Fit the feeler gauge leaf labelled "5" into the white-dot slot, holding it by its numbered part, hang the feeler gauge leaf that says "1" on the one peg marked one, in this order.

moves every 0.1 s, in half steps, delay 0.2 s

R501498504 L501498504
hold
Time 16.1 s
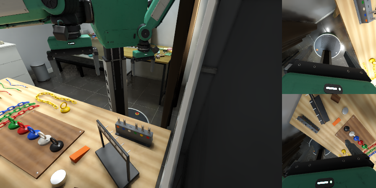C533 R448552355500600500411500454110e358508371 L504580427500600501411500454110e553445438

hold
hold
L501500502
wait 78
L503492501499498498500
L506476498497494492500
L509454495496490482500
L511432494497484473500e465448532
L511414500498480469500e457438545
L508402512497478467500e452434555
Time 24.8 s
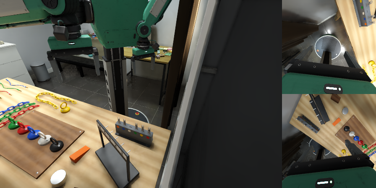C533 R448552355500600500411500454110e358508371 L505572425509600499414508449110e548437443

L505398526499478466500e449434560
L501402538501478468500e447440561
L497412546503480471500e452452555
R501498502 L494428542503484478500e459464546
L497452533503488484500e471476532
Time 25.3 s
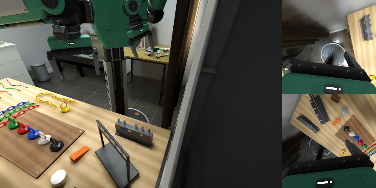C533 R448552355500600500411500454110e358508371 L506546431539592503432531433110e534420460

L499474522503492490500e484490514
hold
hold
hold
hold
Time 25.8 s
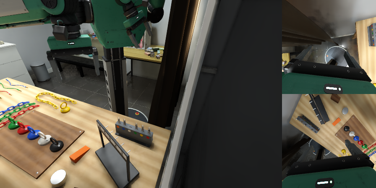C533 R448552355500600500411500454110e358508371 L505537437548588508442539429110e529417465

hold
hold
L502498506
L502498506
hold
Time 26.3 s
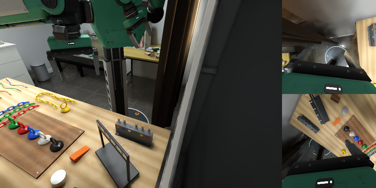C533 R448551355500600500411500454110e358508371 L505537437548588508442539429110e529417465

hold
hold
hold
hold
hold
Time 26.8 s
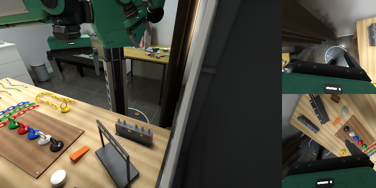C533 R448552355500600500411500454110e358508371 L506537437548588508441539429110e530417465

hold
hold
hold
hold
hold
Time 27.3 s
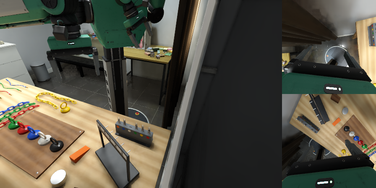C533 R448552355500600500411500454110e358508371 L506537437548588508442539429110e530417465

hold
hold
hold
hold
hold
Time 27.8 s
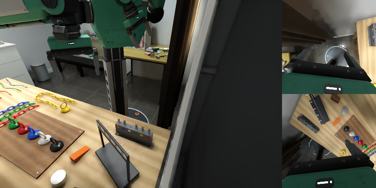C533 R448552355500600500411500454110e358508371 L506537437548588508441539429110e530417465

hold
hold
hold
hold
hold
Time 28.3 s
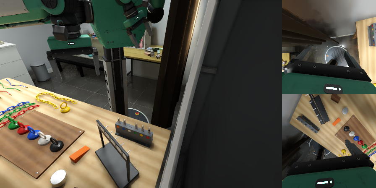C533 R448552355500600500411500454110e358508371 L506537437548588508441539429110e530417465

hold
hold
hold
hold
hold
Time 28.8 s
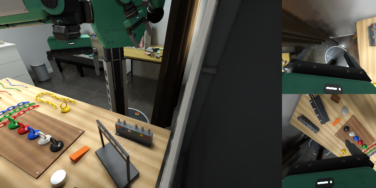C533 R448552355500600500411500454110e358508371 L506537437548588508441539429110e530417465

hold
hold
R510502503498504501496 L499498504e506504494
R521510505496510499484 Le515508488
R538522506494520500500 L499498504e518510485
R553532507492528501483 L499498504e516510486
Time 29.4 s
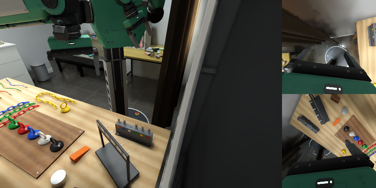C533 R448552355500600500411499455106e359509371 L505537437548588508441539429110e530417465

R569540510489536500500 L498496505499502498500e507506491
R578548511487542498482 L498496505e499502496
R580550510485544499500 L496496506
R582550511485544499484 L496498506498500501500
R581552512487542498500 L498498505
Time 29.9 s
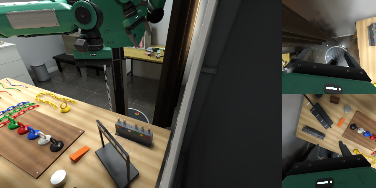C533 R466563356498599490401497487059e378515362 L505537437548587508441539429110e532418463

R574554510487540498491 L499496504
R565558509489534498500 L498496505
R554560509491526499497 L496496506499500498500
R541568507493520498500 L496496506
R534572505495514498500 L496496506
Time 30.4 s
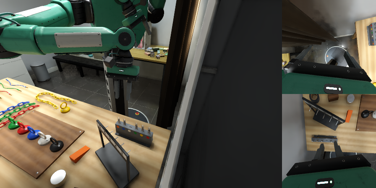C533 R486579358493598480403498524031e400525358 L504536438548587507441538429110e531418463

R530574506496510499500 L495496504
R528570507496510499496 L497498503500502500500
R525564506497508499500 L499498504
R520552503497506499500 L498496507
R512536504498504501500 L498496505497500499500e504502494
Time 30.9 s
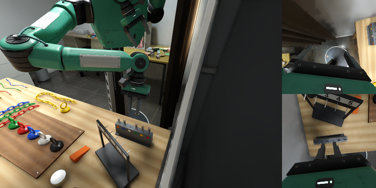C533 R495599359491597477407500536027e410535361 L502536438549587507441539429110e531418464

R508520506498502501500 Le511508488
R505508502 L499498504
hold
hold
hold
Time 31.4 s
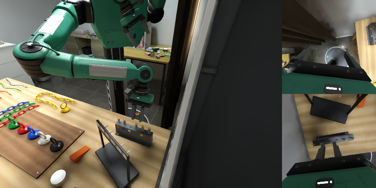C533 R497607359490597476408500539027e413538362 L502535439550587506441539429110e532418463

hold
hold
R501496504 L501500502
hold
R499496504
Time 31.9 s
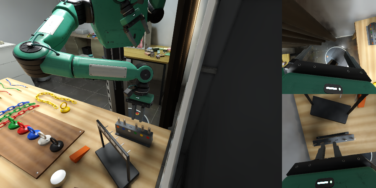C533 R497606359490597476408500538027e413538362 L502535439550587506441539429110e532418463

hold
hold
hold
hold
hold
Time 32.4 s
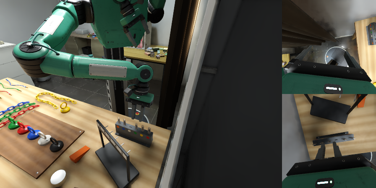C533 R497606359490597476408500538027e413538362 L502535439550587506441539429110e532418463

hold
hold
hold
hold
hold
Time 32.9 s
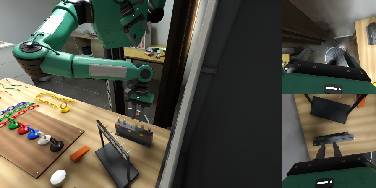C533 R497606359490597476408500538027e413538362 L502535439550587506441539429110e532418463

hold
hold
hold
hold
hold
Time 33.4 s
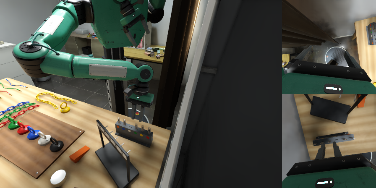C533 R497606359490597476408500538027e413538362 L502535439550587506441539429110e532418463

hold
hold
hold
hold
hold
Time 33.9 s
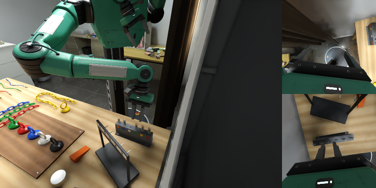C533 R497606359490597476408500538027e413538362 L502535439550587506441539429110e532418463

hold
hold
hold
hold
hold
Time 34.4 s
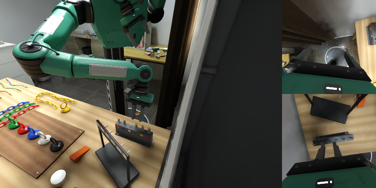C533 R497606359490597476408500538027e413538362 L502535439550587506441539429110e532418463

hold
hold
hold
hold
hold
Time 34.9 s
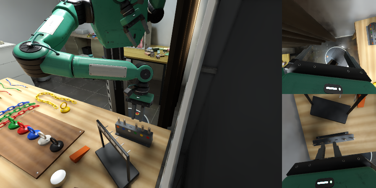C533 R497606359490597476408500538027e413538362 L502535439550587506441539429110e532418463

hold
hold
hold
hold
hold
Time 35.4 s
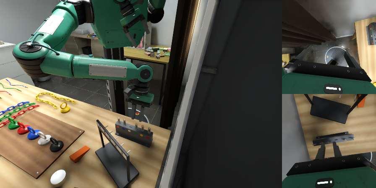C533 R497606359490597476408500538027e413538362 L502535439550587506441539429110e532418463

hold
hold
hold
hold
hold
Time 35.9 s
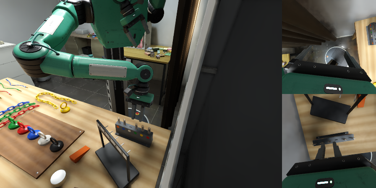C533 R497606359490597476408500538027e413538362 L502535439550587506441539429110e532418463

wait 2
R500508500499502498496
R499518498499502498493
R497528499
R499532498
R500532500
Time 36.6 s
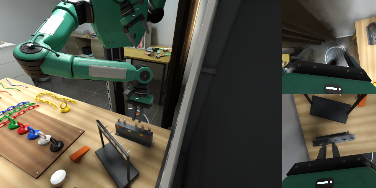C533 R497609359490597476408501539020e412540362 L502535439550587506441539429110e532418463

R501528502
R501522504
R501514504
R501506502
hold
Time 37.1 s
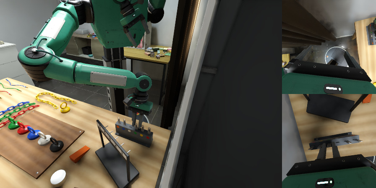C533 R497617358490597476408500539020e413543363 L502535439550587506441539429110e532418463

hold
R499498503500500500480
hold
hold
hold
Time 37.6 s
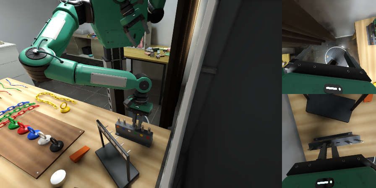C533 R497618358490597476408501539012e413543364 L502535439550587506441539429110e532418463

hold
hold
hold
hold
hold
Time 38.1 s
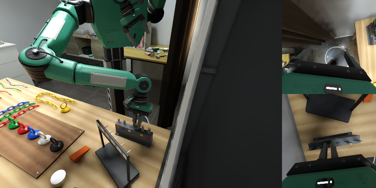C533 R497618358490597476408501539012e413543364 L502535439550587506441539429110e532418463

hold
hold
hold
hold
hold
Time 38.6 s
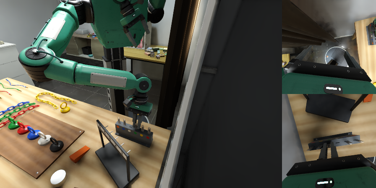C533 R497618358490597476408500539012e413543364 L502535439550587506441539429110e532418463

hold
hold
hold
hold
hold
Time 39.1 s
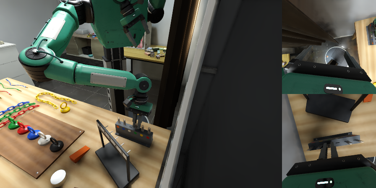C533 R497618358490597476408500539012e413543364 L502535439550587506441539429110e532418463

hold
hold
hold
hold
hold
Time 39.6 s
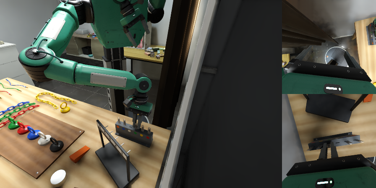C533 R497618358490597476408501539012e413543364 L502535439550587506441539429110e532418463

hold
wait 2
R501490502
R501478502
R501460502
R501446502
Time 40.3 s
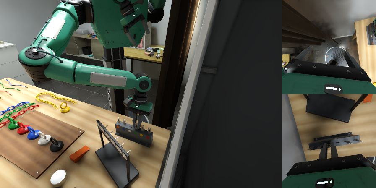C533 R497616358491597476408501539012e413542363 L502535439550587506441539429110e532418463

R501436502
R496436506
R486448509501500502500
R475464513
R467486516
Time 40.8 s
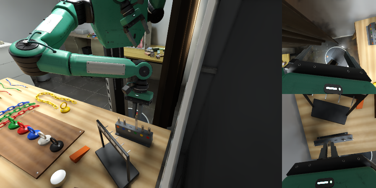C533 R496601359491597476408501539012e410535361 L502535439550587506441538429110e532418463

R471506514
R482514510
R493512505
R499506503
hold
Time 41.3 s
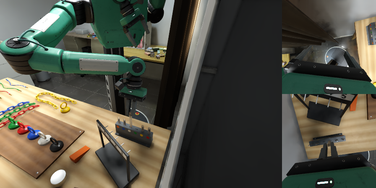C533 R490601361490597476408500539012e405535361 L502535439550587506441539429110e532418463

hold
hold
hold
hold
hold
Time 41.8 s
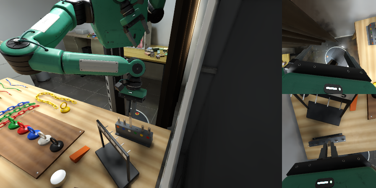C533 R490602361490597476408500539012e405535361 L502535439550587506441539429110e532418463

hold
hold
hold
hold
hold
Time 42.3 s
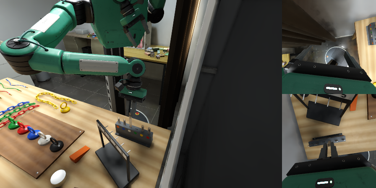C533 R490602361490597476408500539012e405535361 L502535439550587506441539429110e532418463

hold
hold
hold
hold
hold
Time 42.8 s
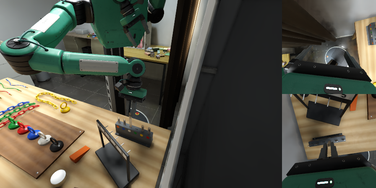C533 R490602361490597476408500539012e405535361 L502535439550587506441539429110e532418463

hold
hold
hold
hold
hold
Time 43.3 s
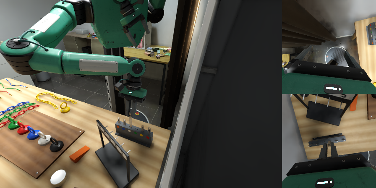C533 R490602361490597476408500539012e405535361 L502535439550587506441539429110e532418463

hold
R501500502
R501504502
R499514504
R499524504
R501530502
R501532502
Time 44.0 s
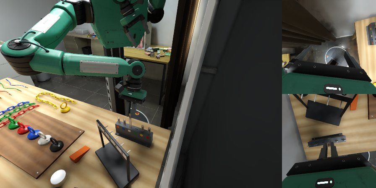C533 R489604361490597476408500539012e405536361 L502535439550587506441539429110e532418463

R501532502
R501532502
R501524504
R501516504
R501510502
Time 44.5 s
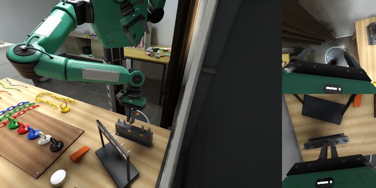C533 R490614361490597476408500539012e406541363 L502535439550587506441539429110e532418463

R501506502
hold
hold
hold
hold
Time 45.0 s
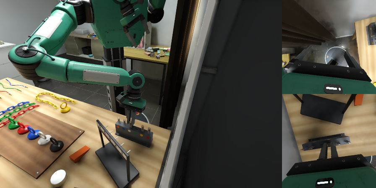C533 R490615361490597476408500539012e406541363 L502535439550587506441538429110e532418462

hold
hold
hold
hold
hold
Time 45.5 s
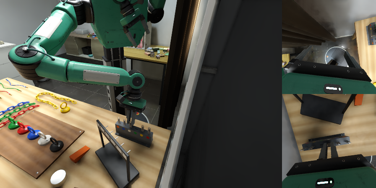C533 R490615361490597476408500539012e406541363 L502535439550587506441539429110e532418462

hold
hold
hold
hold
hold
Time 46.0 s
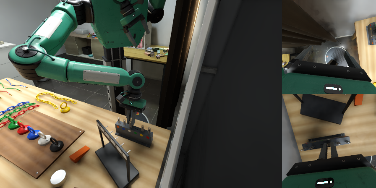C533 R490615361490597476408500539012e406541363 L502535439550587506441539429110e532418462

hold
hold
hold
hold
hold
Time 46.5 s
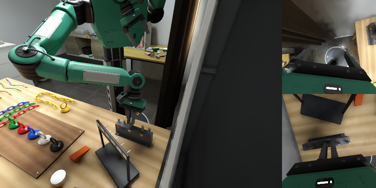C533 R490615361490597476408500539012e406541363 L502535439550587506441539429110e532418462

hold
hold
hold
hold
hold
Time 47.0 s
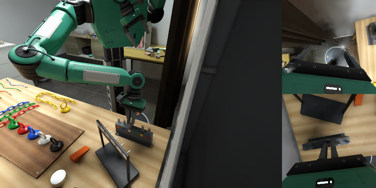C533 R490615361490597476408500539012e406541363 L502535439550587506441539429110e532418462

hold
hold
R499502503500500500510
R499502503500500500509
hold
hold
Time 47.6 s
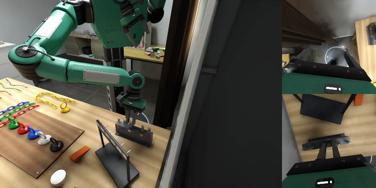C533 R489615361490597476408500539022e406541363 L502535439550587506441539429110e532418462

R501496504
R501490504
R501482504
R504472501
R509462497
R526462491
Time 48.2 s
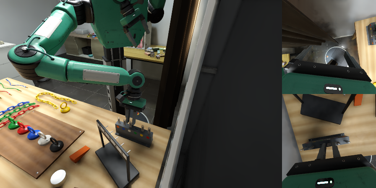C533 R490613362490597476408500539021e406540363 L502535439550587506441539429110e532418463

R543472485
R551488482
R551498482498500501500
R541504485
R529504492
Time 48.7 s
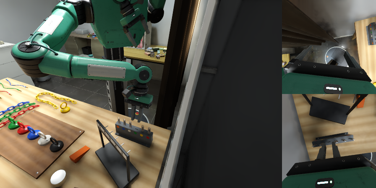C533 R499607357489597477408500539021e416538362 L502535439550587506441539429110e532418463

R514502497
hold
hold
hold
hold
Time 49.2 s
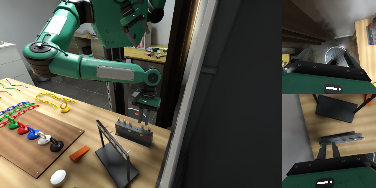C533 R504608355489596476408500539021e420538362 L502535439550587506441538429110e532418463

hold
hold
hold
hold
hold
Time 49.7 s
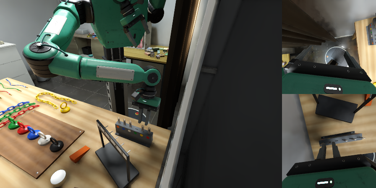C533 R504608355490596476408500539021e420538362 L502535439550587506441539429110e532418463

hold
hold
hold
hold
hold
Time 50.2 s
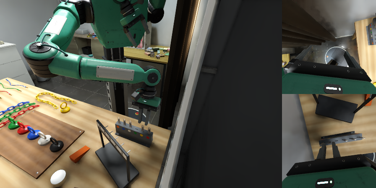C533 R504608355490596476408500539021e419538362 L502535439550587506441539429110e532418463

hold
hold
hold
hold
hold
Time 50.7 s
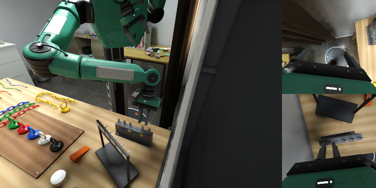C533 R504608355490596476408500539021e419538362 L502535439550587506441539429110e532418463

hold
hold
hold
hold
R501504502
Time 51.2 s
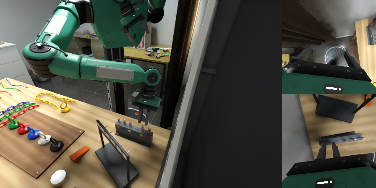C533 R504608355490596476408500539021e419538362 L502535439550587506441539429110e532418463

R501512502501498502500
R501520502
R501526502
R501528502
R499524503
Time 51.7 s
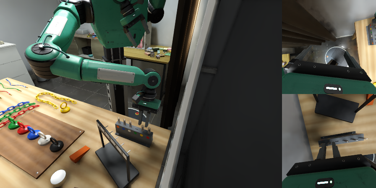C533 R504612355489596476408499538021e420540363 L502535439550587506441538429110e532418463

R499518503
R501512502
hold
hold
R499498503499500498479
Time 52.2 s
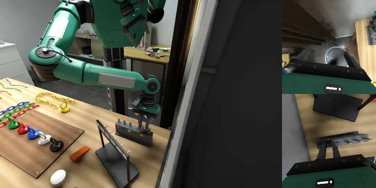C533 R504617355489596476408499538021e421542364 L502535439550587506441539429110e532418463

hold
hold
hold
hold
hold
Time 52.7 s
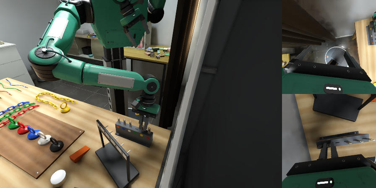C533 R504617355490597476408500538012e420542364 L502535439550587506441539429110e532418463

R501498502
hold
hold
hold
hold
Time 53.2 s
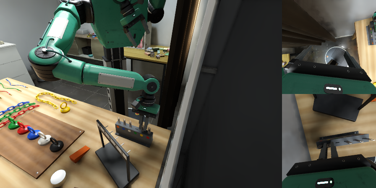C533 R504617355490597476408500538012e420542364 L502535439550587506441539429110e532418463

hold
hold
hold
hold
hold
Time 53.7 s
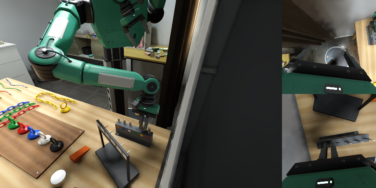C533 R504617355490597476408500538012e420542364 L502535439550587506441539429110e532418463

hold
hold
hold
hold
hold
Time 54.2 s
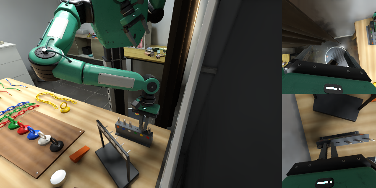C533 R504617355490597476408500538012e420542364 L502535439550587506441539429110e532418463

hold
hold
hold
hold
hold
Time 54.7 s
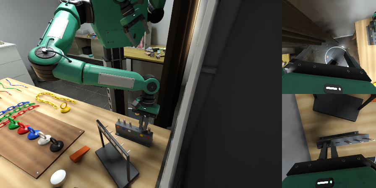C533 R504617355490597476408500538012e420542364 L502535439550587506441539429110e532418463

hold
hold
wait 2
R501490502
R501480502
R501464502
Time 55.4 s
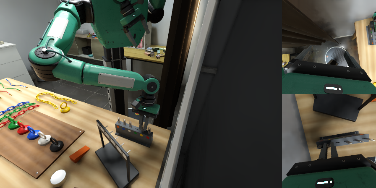C533 R504617355490597476408500538012e420542364 L502535439550587506441539429110e532418463

R501450502
R499440503
R501438502
R499444496
R493454487
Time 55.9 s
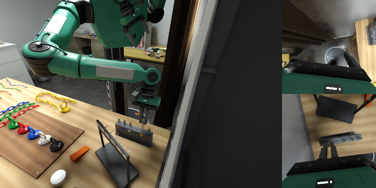C533 R504604355490597476408500538012e419536361 L502535439550587506441539429110e532418463

R487474469501504502500
R482492449500510500500
R482506436500520500500
R484512431498528501500
R486512431498532501500
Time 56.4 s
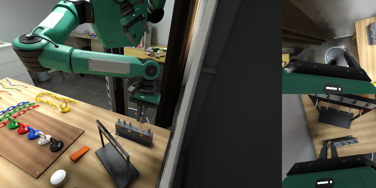C533 R501598344487597477411499546012e416532360 L502535439550587506441539429110e532418463

R486510431498532501500
R486510431497530499500
R486510435497528499500
R486508448500520500500
R487506464500510500500
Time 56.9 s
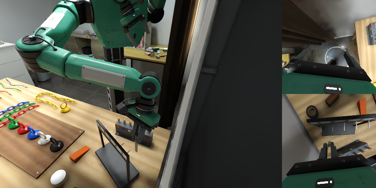C533 R497602326482596481427500568012e419533360 L502535439550587506441538429110e532418463

R490504478497504499500
R494502489
R497500497
hold
hold
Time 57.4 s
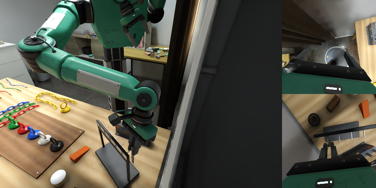C533 R495604318481596482432500573012e420533360 L502535439550587506441539429110e532418463

R501496502
hold
hold
hold
hold
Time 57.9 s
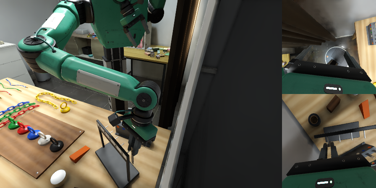C533 R495604318481596482432500573012e420533360 L502535439550587506441539429110e532418463

hold
hold
hold
hold
hold
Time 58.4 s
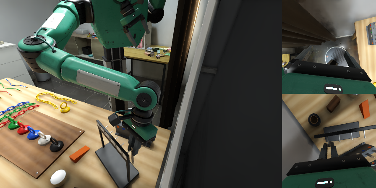C533 R495604318481596482432500573012e420533360 L502535439550587506441539429110e532418463

hold
hold
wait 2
R498498501
R496500499
R493500498
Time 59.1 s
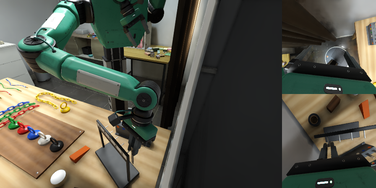C533 R495604318481596482432500573012e420533360 L502535439550587506441539429110e532418463

R495498498
R495498498
R495498498
R492500496
R492500494
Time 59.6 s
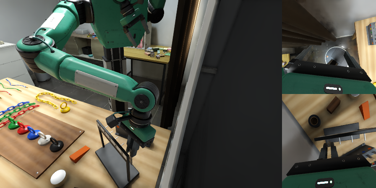C533 R493604317481596482432500573012e419533360 L502535439550587506441539429110e532418463

R492498494
R494498496
R497498499
hold
hold
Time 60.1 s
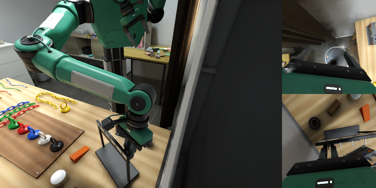C533 R491604315481596482432500573012e418533360 L502535439550587506441539429110e532418463

hold
hold
hold
hold
hold
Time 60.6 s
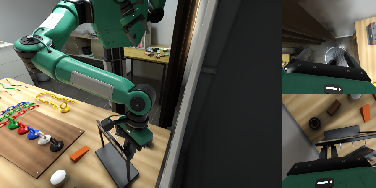C533 R491604315481596482432500573012e418533360 L502535439550587506441539429110e532418463

hold
hold
hold
hold
hold
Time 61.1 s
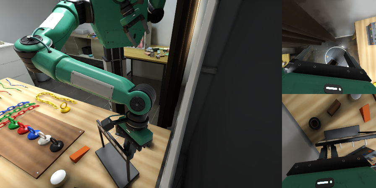C533 R491604315481596482432500573012e418533360 L502535439550587506441539429110e532418463

hold
hold
hold
hold
hold
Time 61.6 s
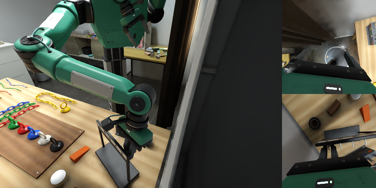C533 R491604315481596482432500573012e418533360 L502535439550587506441539429110e532418463

hold
hold
hold
hold
hold
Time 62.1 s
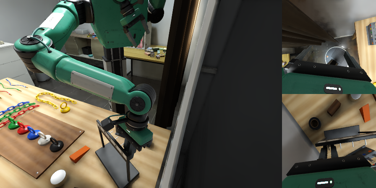C533 R491604315481596482432500573012e418533360 L502535439550587506441539429110e532418463

hold
hold
hold
hold
hold
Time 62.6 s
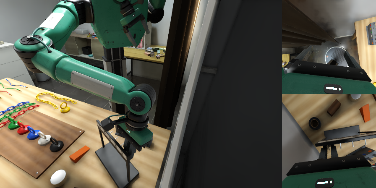C533 R491604315481596482432500573012e418533360 L502535439550587506441539429110e532418463

hold
R499498503501500502510
R499498503501500502509
hold
R504496505
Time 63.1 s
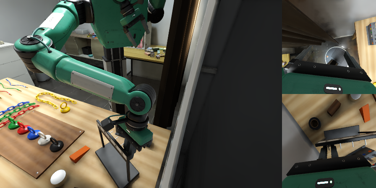C533 R491604315480596482432499573022e418533360 L502535439550587506441539429110e532418463

R510494509
R515490518
R521486524500500500513
R520474531
R511462536500500500530
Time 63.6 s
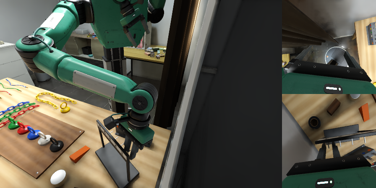C533 R493603317480596482432499573021e419533360 L502535439550587506441539429110e532418463

R501454538e486492496
R495448540500500500507
R493452534
R495466521
R498484513
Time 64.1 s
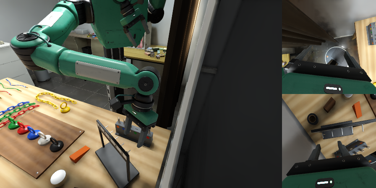C533 R494592326481596482432500573060e415529359 L502535439550587506441539429110e532418463

R500494506
hold
hold
hold
hold
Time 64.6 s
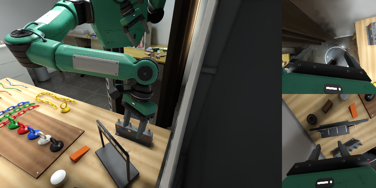C533 R494589328480596482432500573060e415528359 L502535439550587506441539429110e532418463

hold
hold
hold
hold
hold
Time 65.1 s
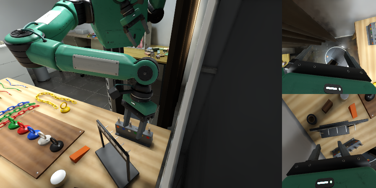C533 R494589328480596482432500573060e415528359 L502535439550587506441539429110e532418463

hold
hold
hold
hold
hold
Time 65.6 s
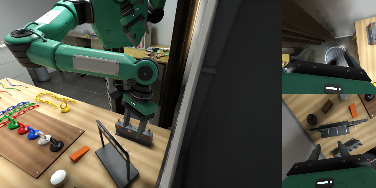C533 R494589328480596482432500573060e415528359 L502535439550587506441539429110e532418463

hold
hold
hold
hold
hold
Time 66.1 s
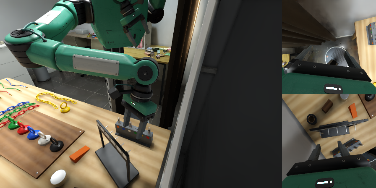C533 R494589328480596482432500573060e415528359 L502535439550587506441539429110e532418463

hold
hold
hold
hold
hold
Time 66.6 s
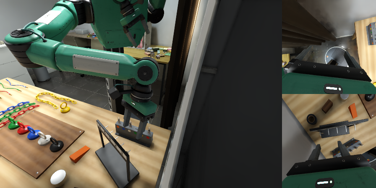C533 R494589328480596482432500573060e415528359 L502535439550587506441539429110e532418463

hold
hold
hold
hold
hold
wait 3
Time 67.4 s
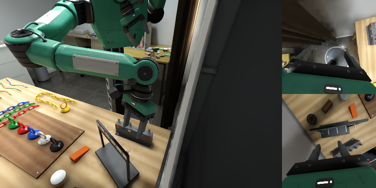C533 R494589328480596482432500573060e415528359 L502535439550587506441539429110e532418463

hold
hold
hold
hold
hold
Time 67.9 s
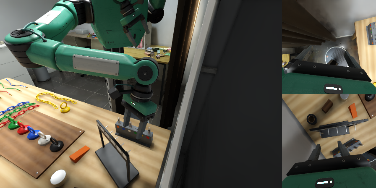C533 R494589328480596482432500573060e415528359 L502535439550587506441539429110e532418463

hold
hold
hold
hold
hold
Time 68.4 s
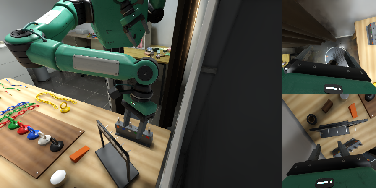C533 R494589328480596482432500573060e415528359 L502535439550587506441539429110e532418463

done
